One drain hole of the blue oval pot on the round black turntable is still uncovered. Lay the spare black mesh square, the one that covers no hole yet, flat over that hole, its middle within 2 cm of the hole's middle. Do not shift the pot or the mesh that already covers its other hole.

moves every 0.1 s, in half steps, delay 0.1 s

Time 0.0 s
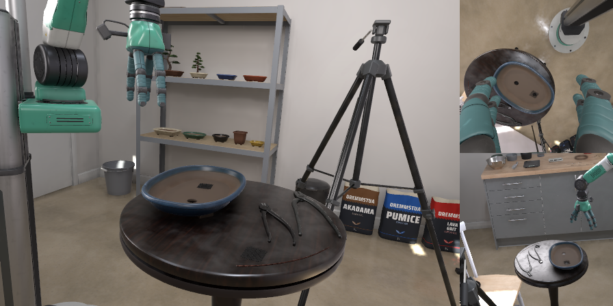C513 R458510411500600500457500590126t518426647i518574647m482574647r482426647e410407453

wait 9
R503502498500502500500t500501500i500499500m500499500r500501500
R520510483502510496500t500512500i500488500m500488500r500512500
R540522463502520493500
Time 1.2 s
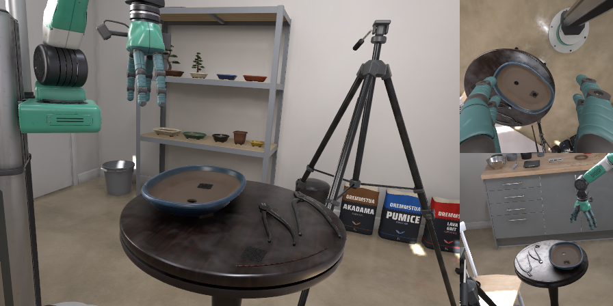C513 R458510411500600500457500590126t518426647i518573647m482573647r482427647e410408452

R560534443503526490500t500511499i500489499m500489499r500511499
R573540433503530490500t500507499i500490499m500490499r500510499
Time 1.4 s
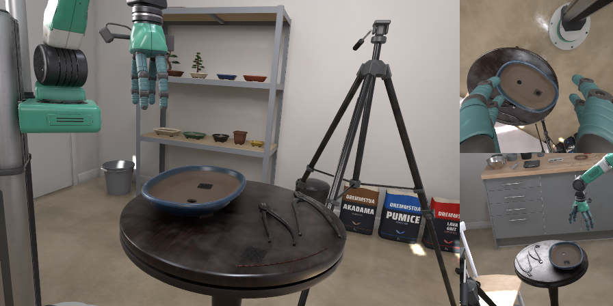C513 R462512407502600501463500593112t518436647i518564647m482564647r482436647e413410449

R579544426503530490500t500506500i500489500m500489500r500511500
R583546423503532488500t500505500i500488500m500488500r500512500
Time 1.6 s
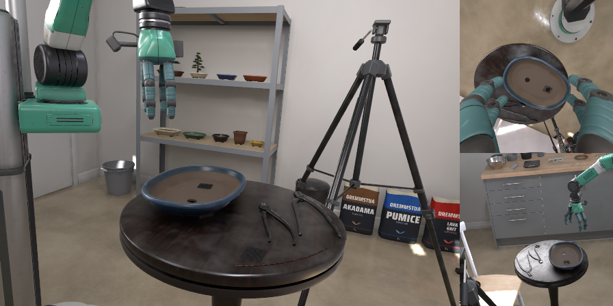C513 R471517399506600502475500597100t518441646i518557646m482557646r482443646e421418440

R583546423500532487500t500506500i500488499m500488499r500512499
R581546425499534486500t500507500i500488495m500488495r500512495
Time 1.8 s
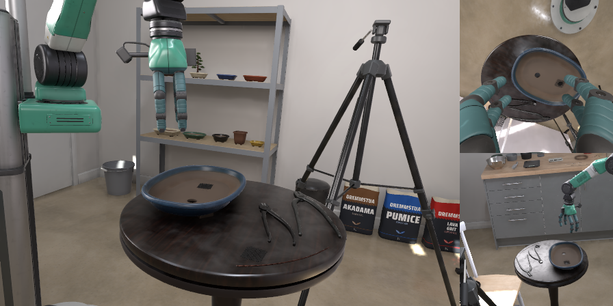C513 R480522391510599502486499599089t518445647i518550647m482550647r482450647e426425434

R581546425499534486500t500508500i500488489m500488489r500512489
R581546425499532486500t500509499i500488485m500488485r500512485
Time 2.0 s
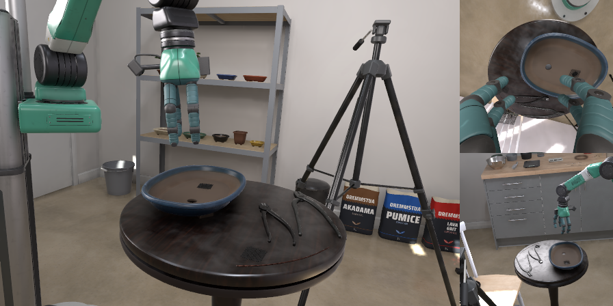C513 R486525386514599501494500600080t518448646i518544645m482544645r482456645e429428431

R579546426498532487500t500509495i500496493m500496493r500504493
R579548426496532488500t500509492i500497494m500497494r500503494
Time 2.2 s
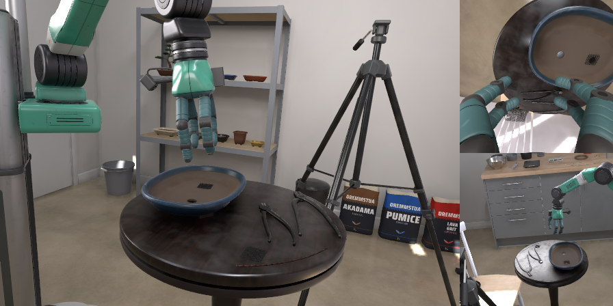C513 R496531376519598499508499600063t518455646i518534634m482534634r482466634e436441424

R578552427496532488500t500510489
R576558431496532488500t500505493
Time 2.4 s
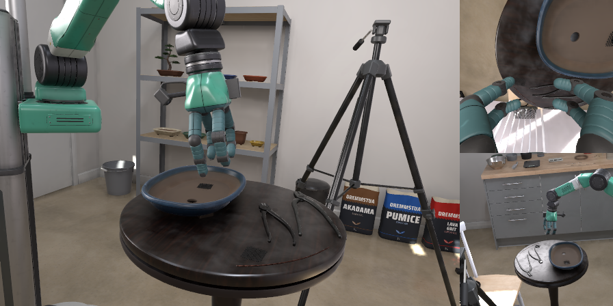C513 R504536368522597496520500598056t518461641i518533633m482533633r482467633e440452419

R568562437496530488500t500503495
R559564446494526489500t500502496
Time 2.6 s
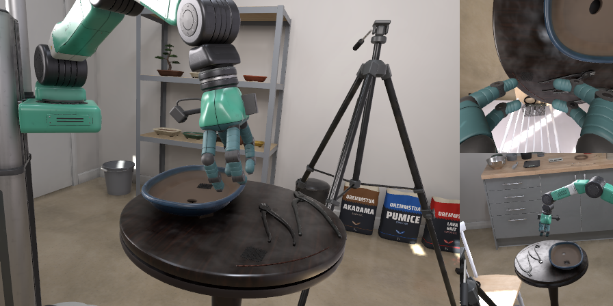C513 R512542362525596492530500595051t518465635i518532631m482532631r482468631e444464416

R541560462497518492500t500503498i500498499m500498499r500502499
R524550479t500503501i500494498m500494498r500506498
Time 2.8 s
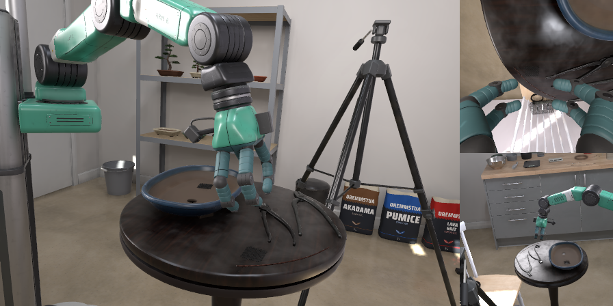C513 R517548356527596489538500592050t518466633i518532631m482532631r482468631e447476414

R510530490t500501499i500499500m500499500r500501500
Rt500500498i500502501m500502501r500498501
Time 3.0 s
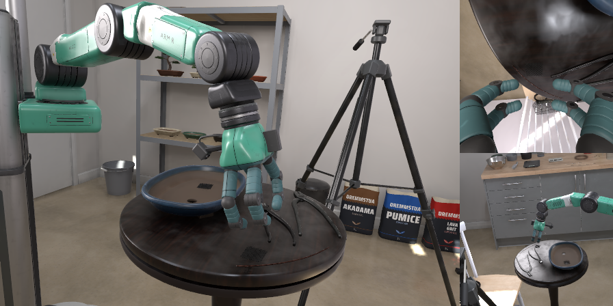C513 R519552355528595488540499592047t518468633i518531630m482531630r482470630e447480414

Ri500503501m500503501r500497501
R500500500
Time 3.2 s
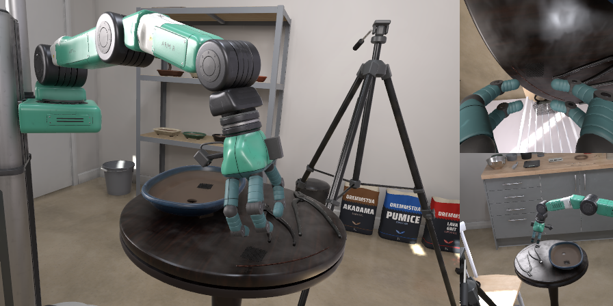C513 R519553355528595488540500592047t518468632i518531631m482531631r482469631e448482414

Rt500500499
hold
R500512500
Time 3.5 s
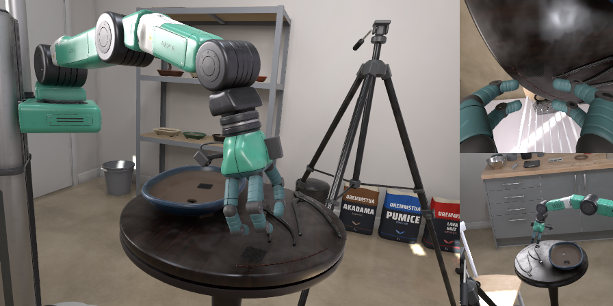C513 R519554354528595488540500592048t518468631i518532631m482532631r482468631e448482414

R500532500
R500546500500500503500
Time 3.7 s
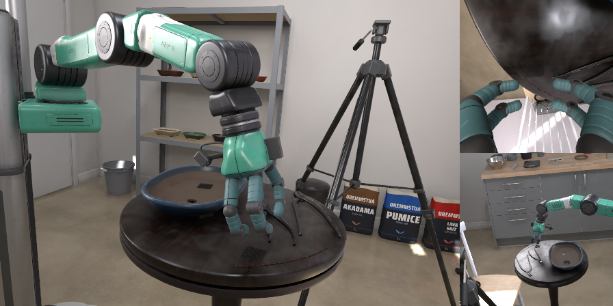C513 R519555355528595488540500592048t518468630i518532631m482532631r482468631e448484413

R500546500
R500540500
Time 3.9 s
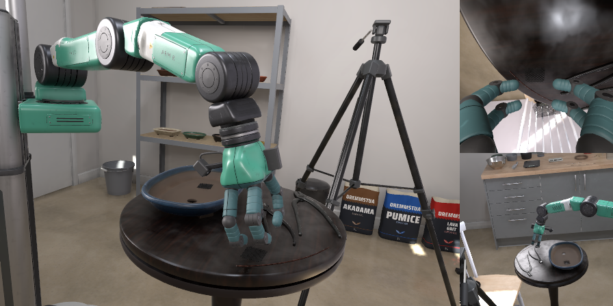C513 R519560355527595488540500592048t518468630i518532631m482532631r482468631e448488413

R499530498500502500500
R499520498
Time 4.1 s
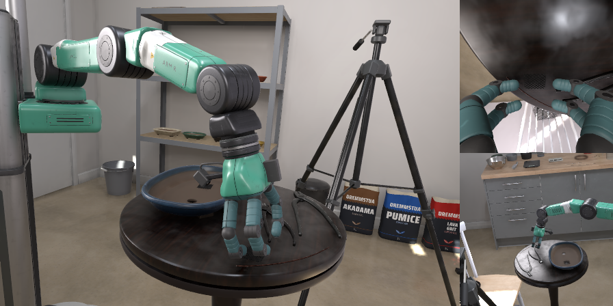C513 R519564355527596488540500592048t518468630i518532631m482532631r482468631e448490413

R500510500
R500508500
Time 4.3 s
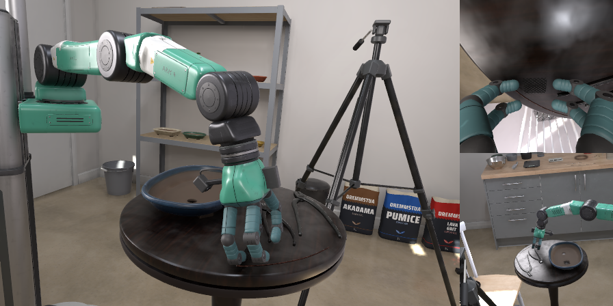C513 R519565354527595488541500591048t518468630i518532630m482532631r482468631e448491413

hold
Ri500501502
Rt500506501i500495502m500494500r500506500
R500508500t500512500i500488501m500488500r500512500
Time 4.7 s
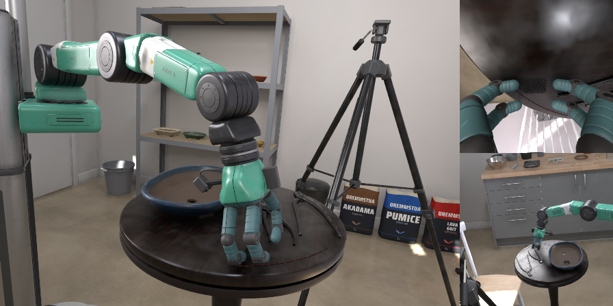C513 R519565354527595488541500591048t518468630i518532630m482532631r482468631e448491413

R500510500t500512500m500488500r500512500
Rt500510500i500489501m500490500r500510500
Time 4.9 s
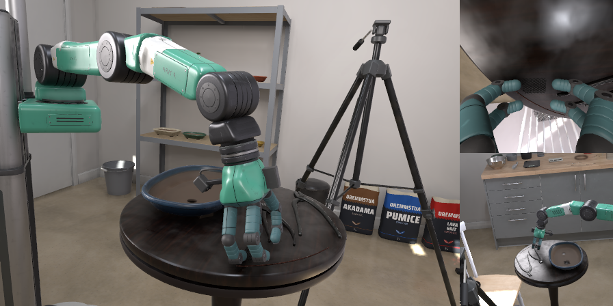C513 R519565355527596488541500591034t518476630i518526630m482525631r482475631e449491413

Rt500499500i500499500m500499499r500501499
R500502497t500500498i500495498m500499498r500501498
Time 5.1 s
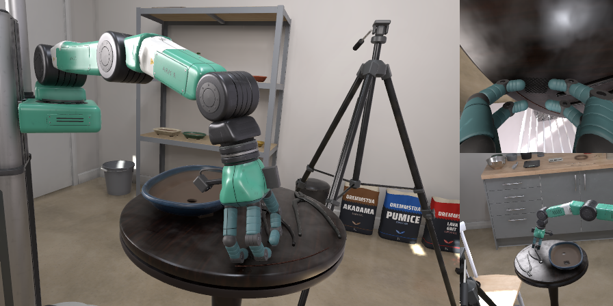C513 R519564355527595488541500591032t518477632i518525631m482519631r482481631e449491413

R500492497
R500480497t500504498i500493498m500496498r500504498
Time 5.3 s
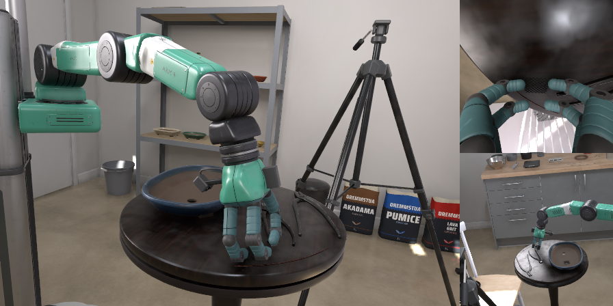C513 R519565354527596488541500591032t518476630i518524630m482520629r482480629e448491413

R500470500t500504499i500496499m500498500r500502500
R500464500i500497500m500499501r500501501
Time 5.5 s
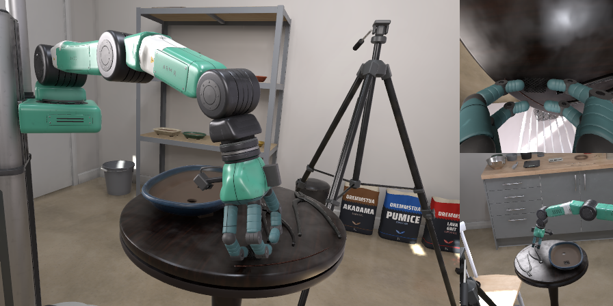C513 R519562354527596488541500591029t518477630i518522629m482518629r482482629e448489413

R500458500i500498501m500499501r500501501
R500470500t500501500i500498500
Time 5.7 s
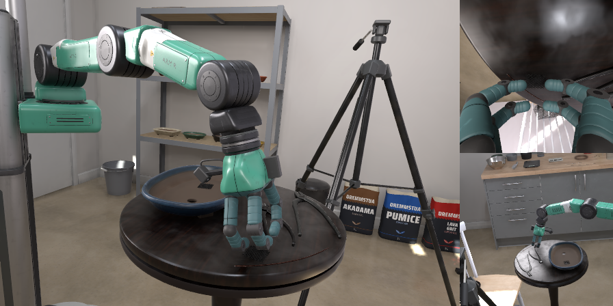C513 R519559354527595488541500591025t518479629i518520629m482518629r482482629e448486413

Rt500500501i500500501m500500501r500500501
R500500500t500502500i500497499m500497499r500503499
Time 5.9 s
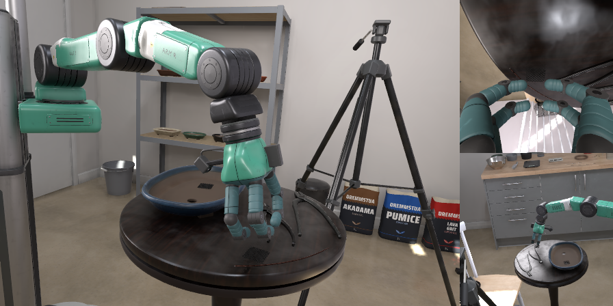C513 R519556354527595488541500591023t518480629i518519630m482517629r482483629e448485413

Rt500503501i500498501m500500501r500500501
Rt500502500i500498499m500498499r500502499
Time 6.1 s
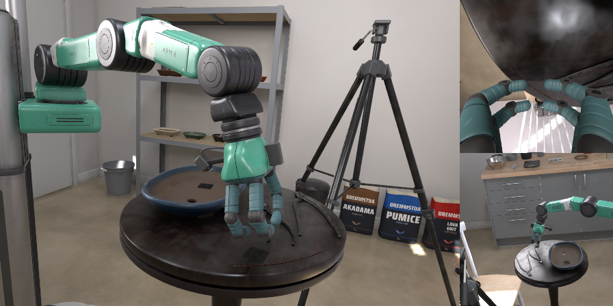C513 R519556354527596488541500591022t518481630i518518630m482516630r482484630e448485413

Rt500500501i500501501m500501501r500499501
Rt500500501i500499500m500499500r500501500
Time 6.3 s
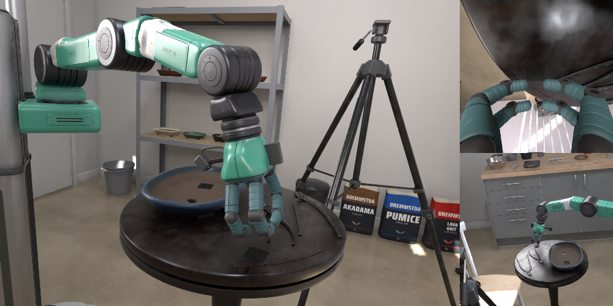C513 R519556354527596488541500591019t518482630i518517630m482516630r482484630e448485413

R502504499500502500500t500497501i500503501m500503501r500497501
R503510498t500491501i500509501m500510501r500490501
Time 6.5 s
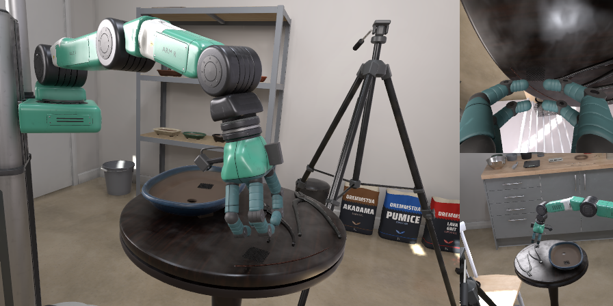C513 R519556354527596488541500591020t518481631i518518630m482516630r482484630e448485413

R504516499500504500500t500487500i500514501m500515501r500485501
R504518499t500489500i500512500m500513500r500487500
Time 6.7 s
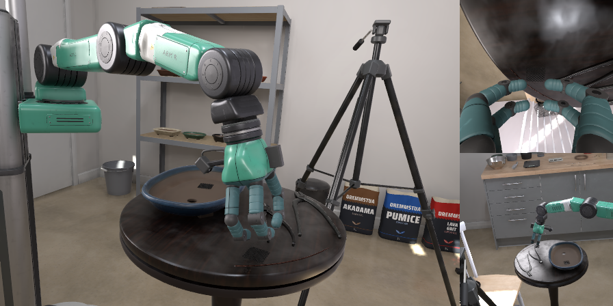C513 R520557354527596487542500591034t518474631i518524631m482524631r482476631e448488413

R504518499499504498500
R503520498499504498500m500504500r500496500
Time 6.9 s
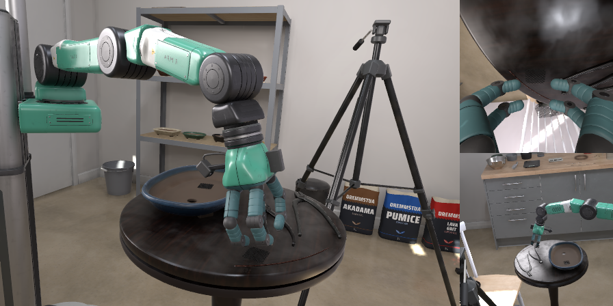C513 R520559354527595487543500590046t518469631i518531631m482530631r482470631e449490414

R503516498499504498500
R502516499500504500500r500499500
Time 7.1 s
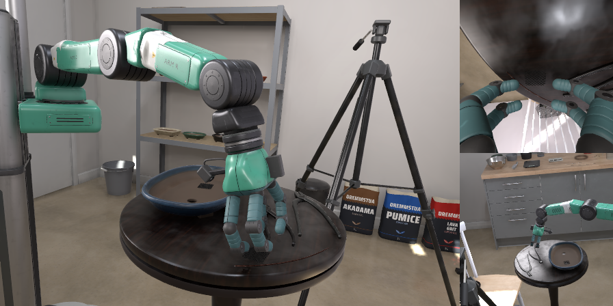C513 R520561354527595486544500590048t518468631i518532631m482531631r482469631e449490414

R502514499502504499500
R500514500502504499500
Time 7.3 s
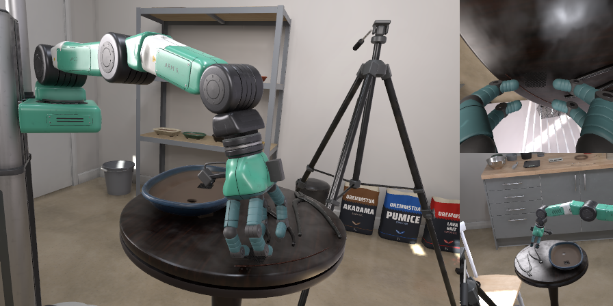C513 R520563354527595486546500589048t518468631i518532630m482532631r482468631e449493414

R500510500499504498500
R500510500
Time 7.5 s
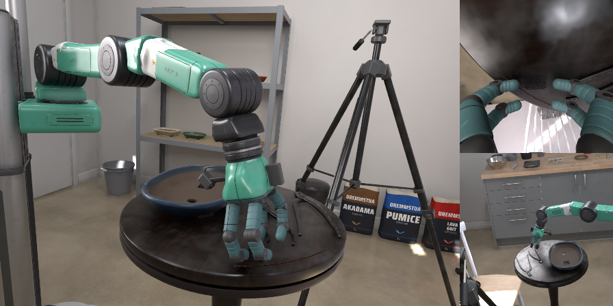C513 R520564354527595486547500588048t518468631i518532630m482532631r482468631e449492414

R501508502
R500510500
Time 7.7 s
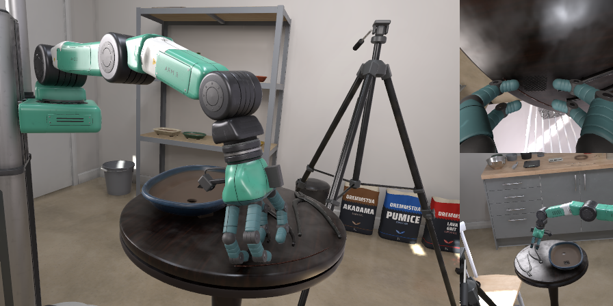C513 R521564354527595485548500588048t518468631i518532630m482532631r482468631e449492414

R500510500
R500512500
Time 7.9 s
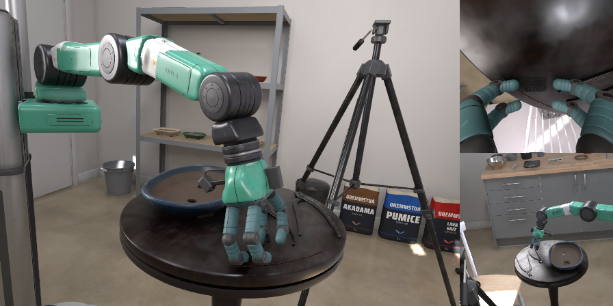C513 R521565354527595485548500588048t518468631i518532630m482532631r482468631e449492414

Ri500500501
hold
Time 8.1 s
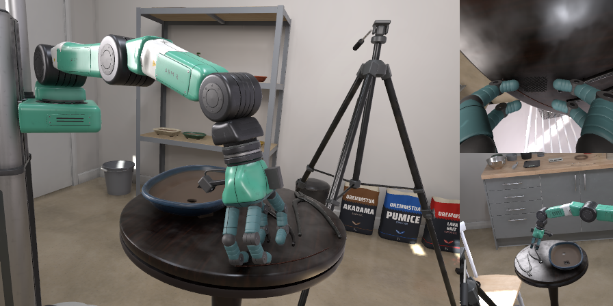C513 R521565353527595485548500588048t518468630i518532629m482532631r482468631e449493414

Ri500500502
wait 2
Ri500501502
Rt500505500i500495501m500495500r500505500
hold
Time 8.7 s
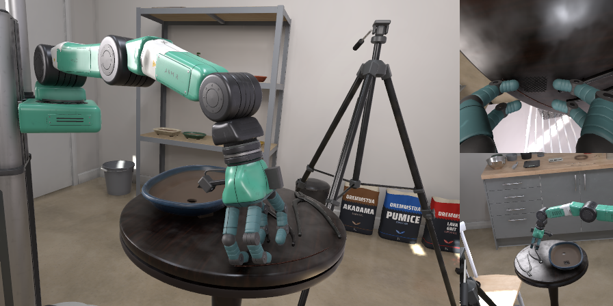C513 R521565354527595485548500588048t518468630i518532630m482532631r482468631e449493414

Rm500495500r500505500
Rt500500501i500500501m500499500r500501500
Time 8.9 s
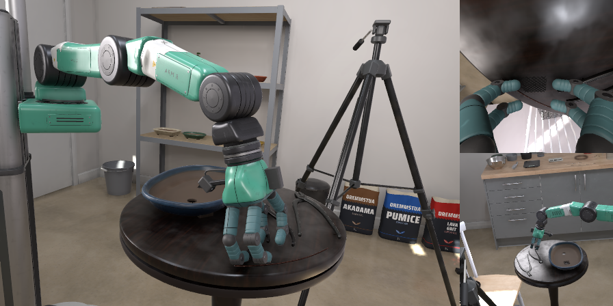C513 R521565354527595485548500588041t518472630i518529629m482528631r482472631e449493414

Rt500503500i500497500m500496499r500504499
Rt500505499i500493499m500492497r500507497
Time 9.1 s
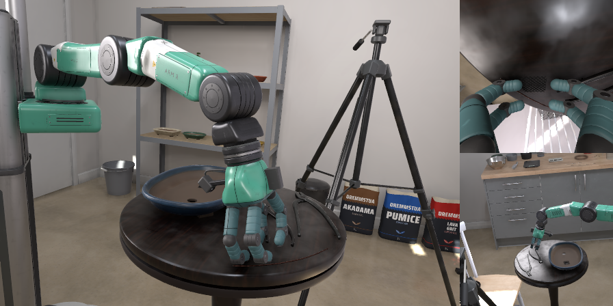C513 R521565354527595485548500588040t518472630i518529629m482527631r482473631e449493414

Rt500506498i500491498m500490496r500509496
Rt500505499i500492498m500492497r500508497
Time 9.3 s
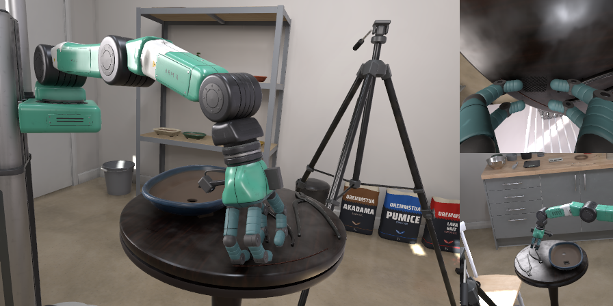C513 R521565354527595485548500588034t518476629i518525628m482523629r482477629e449493414

Rt500505499i500493498m500495498
Rt500506499i500492499m500497500r500504500
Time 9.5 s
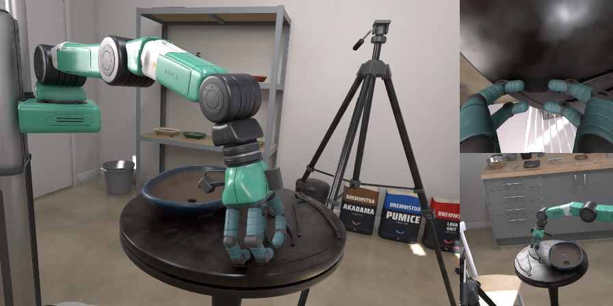C513 R521565354527595485548500588033t518476629i518525628m482518627r482482627e449493414

Rt500506499i500491498m500497500r500503500
Rt500507499i500490498m500497500r500503500
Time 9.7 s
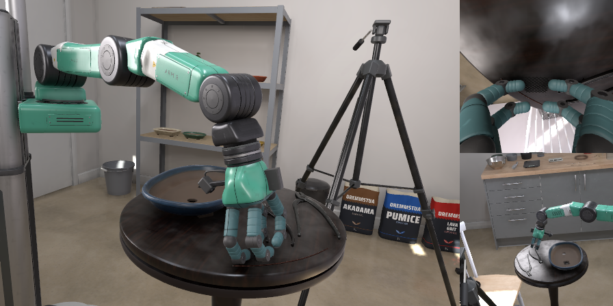C513 R521565353527595485548500588033t518477629i518525629m482516627r482483627e449493414

hold
hold
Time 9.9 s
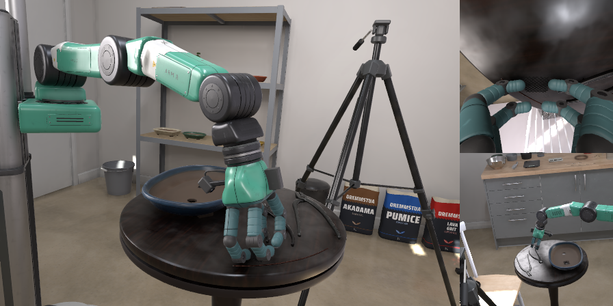C513 R521565353527595485547500588032t518477630i518525629m482515627r482485627e449493414

hold
R500508500
R500500500
R500490500
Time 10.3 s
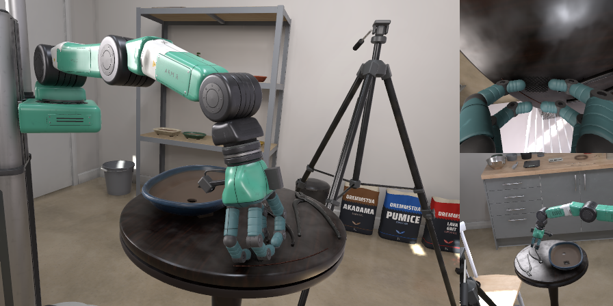C513 R520565353527595485547500588032t518477630i518525630m482514627r482486627e449492414

R500480503t500507497i500489496r500501500
R498472504t500505497i500492497m500502501r500498501
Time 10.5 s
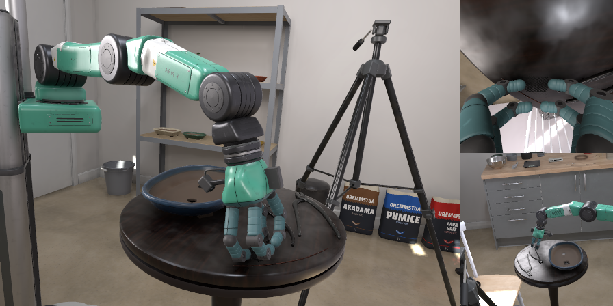C513 R520564354527595485547500588032t518477631i518525630m482514627r482486627e449490414

R494464512t500503498i500494498m500505502r500495502
R491460514
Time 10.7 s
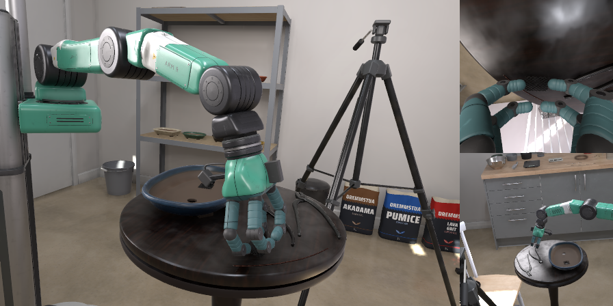C513 R520561354527595485548500588032t518477631i518525630m482514627r482486627e449484414

R491468512
Rm500501501r500499501
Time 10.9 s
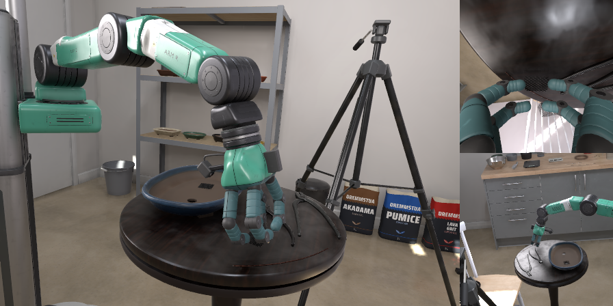C513 R519556356527595485548500588032t518477631i518524630m482518628r482482628e448478415

R500500500
hold
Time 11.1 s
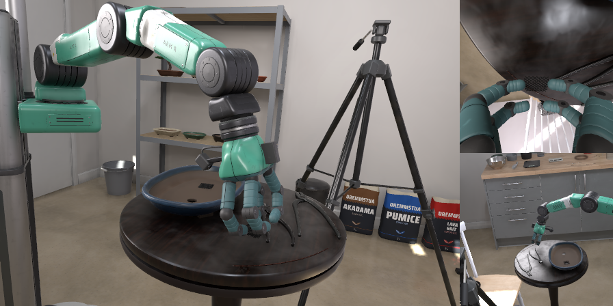C513 R519556356527595485548500588032t518477631i518524630m482518629r482481629e448477415

hold
R496478508
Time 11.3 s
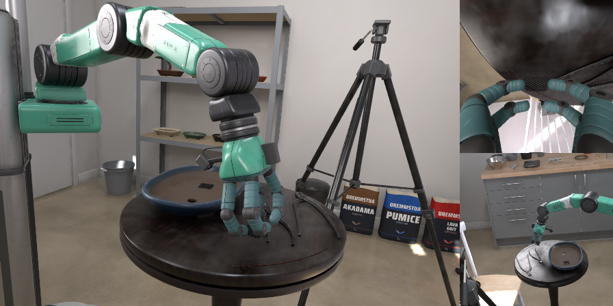C513 R519556356527595485547500588032t518477630i518524630m482518629r482481629e448477415

R489456518
R474450539
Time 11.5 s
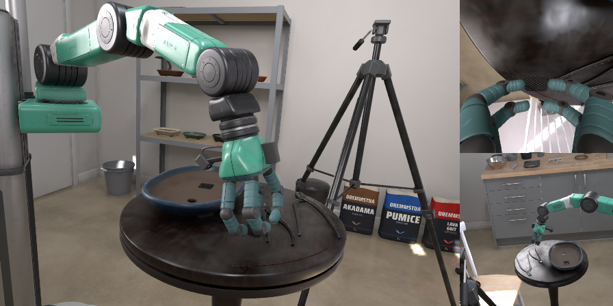C513 R518553357527595485548500588032t518477630i518524630m482518629r482481629e447471416

R459462556
R450476570
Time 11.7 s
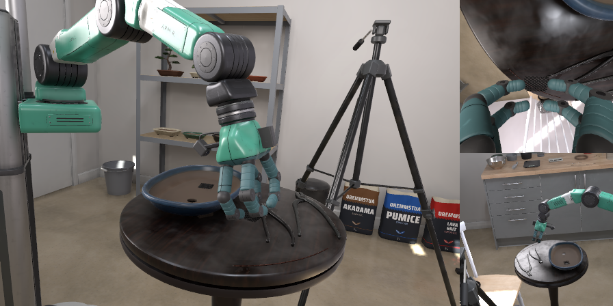C513 R515549361528595485548500588032t518477630i518524630m482518629r482482629e445460419

R443486580
R437498587
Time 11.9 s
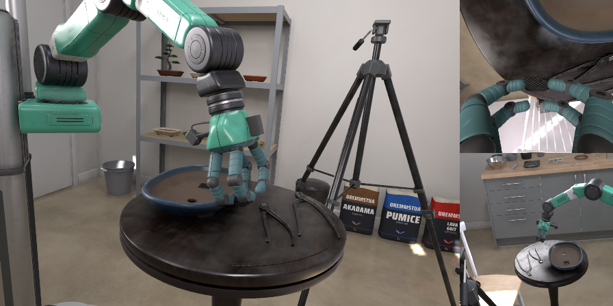C513 R512547366528595485548500588032t518477630i518524630m482518629r482482629e444454421

R436502588
R437506587
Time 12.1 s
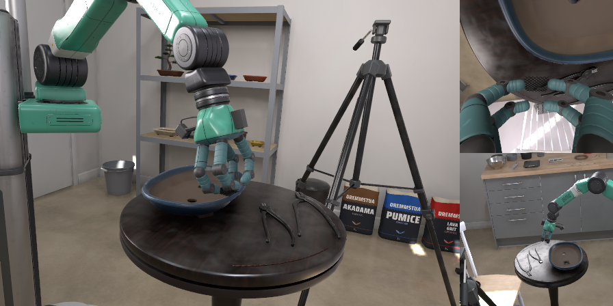C513 R504546377528595485548500588032t518477630i518524630m482518629r482482629e439441428

R441512584t500504498m500499499r500501499
R448528574t500504499
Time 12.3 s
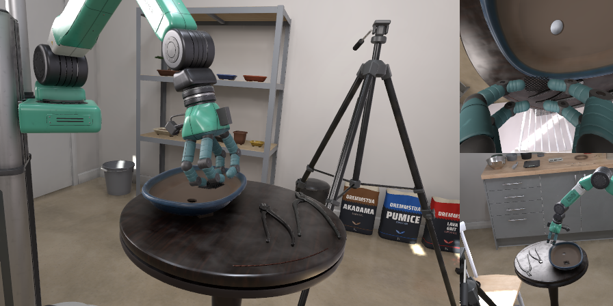C513 R498547386528595484548500588032t518477630i518524630m482518629r482482629e437435432

R460542557
R474552535
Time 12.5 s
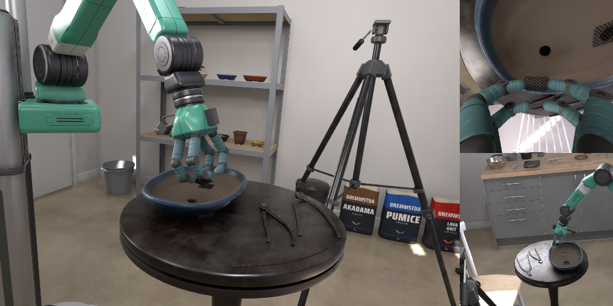C513 R494548392528595485548500588032t518477630i518524630m482518629r482482629e437433433

R486552518t500505499i500494499
R493544508t500503499i500496500m500498500r500502500
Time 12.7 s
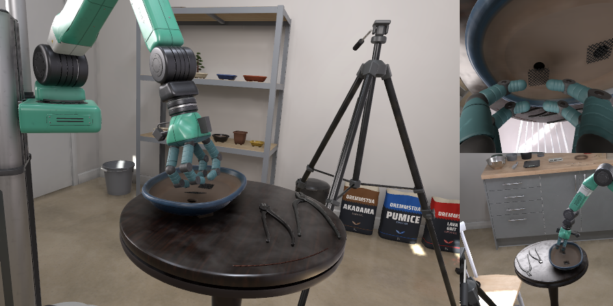C513 R490555396527595485548500588024t518480630i518520629m482517628r482482628e438435433

R498534504t500502501i500498502m500500502r500501502
R498520501t500501500i500499500m500499501r500501501
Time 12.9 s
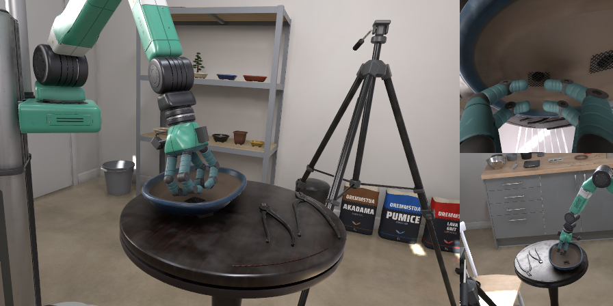C513 R490558397527595485548500588021t518482630i518519629m482517628r482483628e439437432

R500510500t500503499i500496499m500495499r500505499
Rt500501500i500498500m500499500r500501500
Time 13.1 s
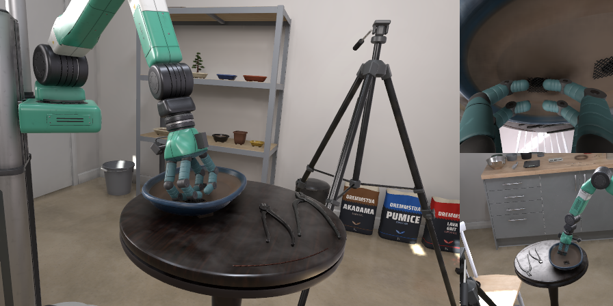C513 R490561397527595485548500588019t518483630i518518630m482517630r482483630e440438432

Rt500500501i500500501m500501501r500499501
hold
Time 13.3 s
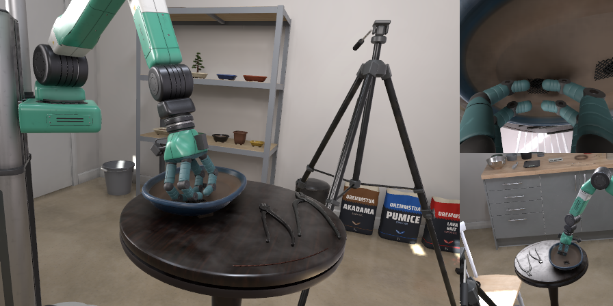C513 R490561397527595485548500588016t518484629i518515629m482514629r482485629e440438432

hold
R500488500
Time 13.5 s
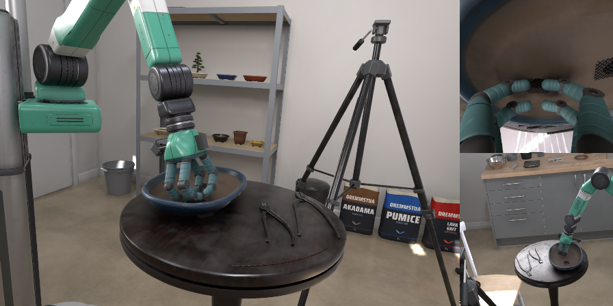C513 R490561397527595485548500588017t518483630i518516630m482516630r482484630e440438432

R500470500t500496500i500505501m500504500r500496500
R500444500t500485501i500515500m500515500r500485500
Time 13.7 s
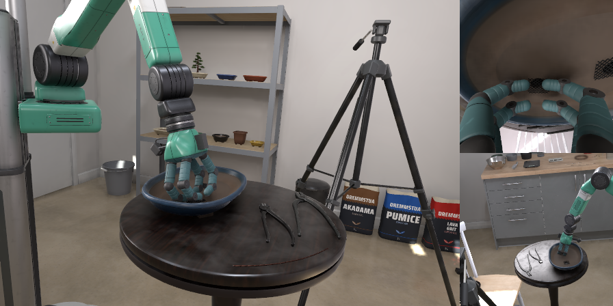C513 R490560397527595485548500588018t518483630i518517630m482517630r482483630e439437432

R500422500i500514500
R500406500
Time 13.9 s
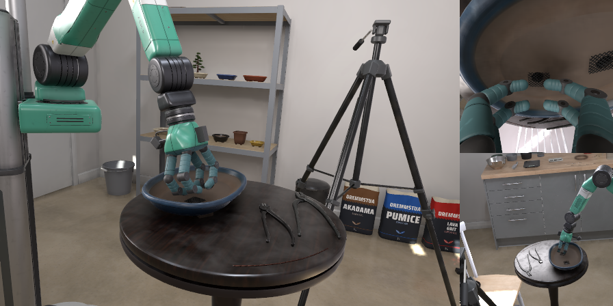C513 R490553397527595485548500588034t518475631i518524630m482524630r482476630e436432435

R500400500
R500412500
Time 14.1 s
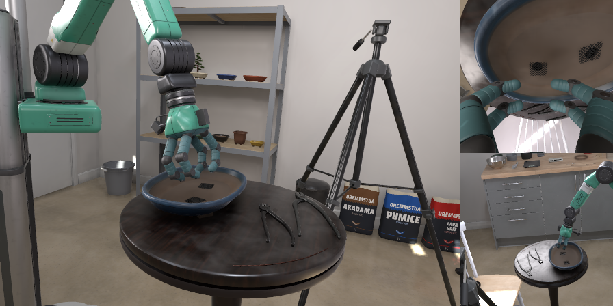C513 R490544397527595485548500588046t518469631i518530630m482531630r482469630e432426438

R500430500
R502458499t500500499
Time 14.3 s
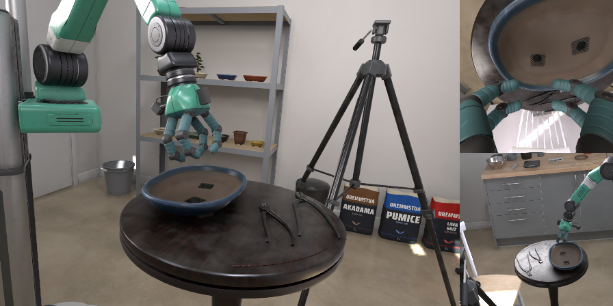C513 R490535397527595485548500588047t518468631i518531630m482531630r482469630e429423440

R502482499
R500498500
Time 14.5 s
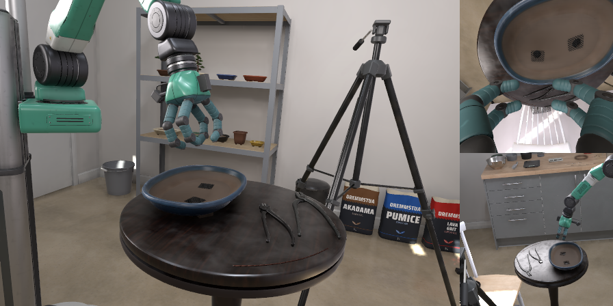C513 R490531397527595485548500588047t518468631i518531630m482531630r482468630e428422441

hold
hold
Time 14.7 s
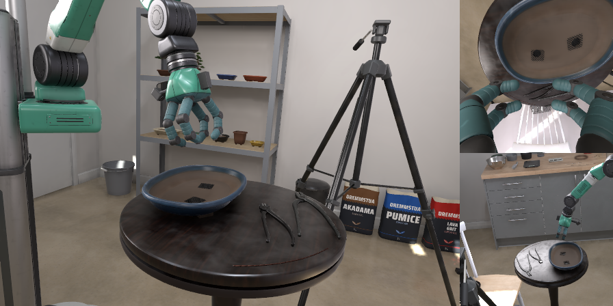C513 R490531397527595485548500588047t518468630i518531630m482531630r482468630e428422441

hold
hold
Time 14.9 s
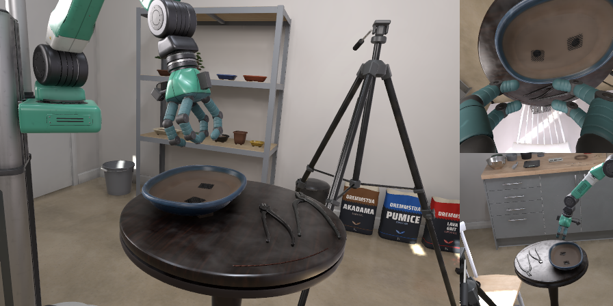C513 R490531397527595485548500588047t518468630i518531630m482531630r482468630e428422441

hold
hold
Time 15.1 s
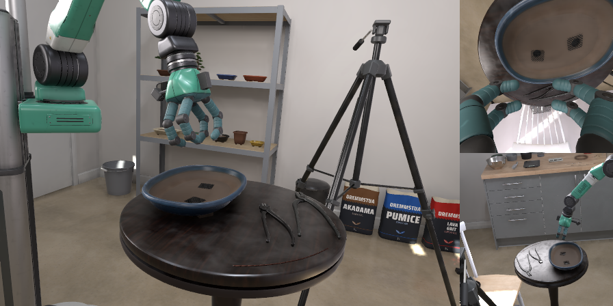C513 R490531397527595485548500588047t518468630i518531630m482531630r482468630e428422441

hold
hold
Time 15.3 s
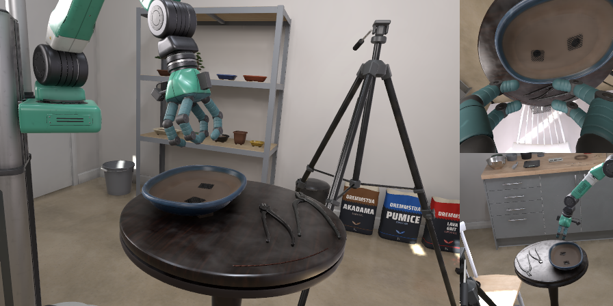C513 R490531397527595485548500588047t518468630i518531630m482531630r482468630e428422441

done
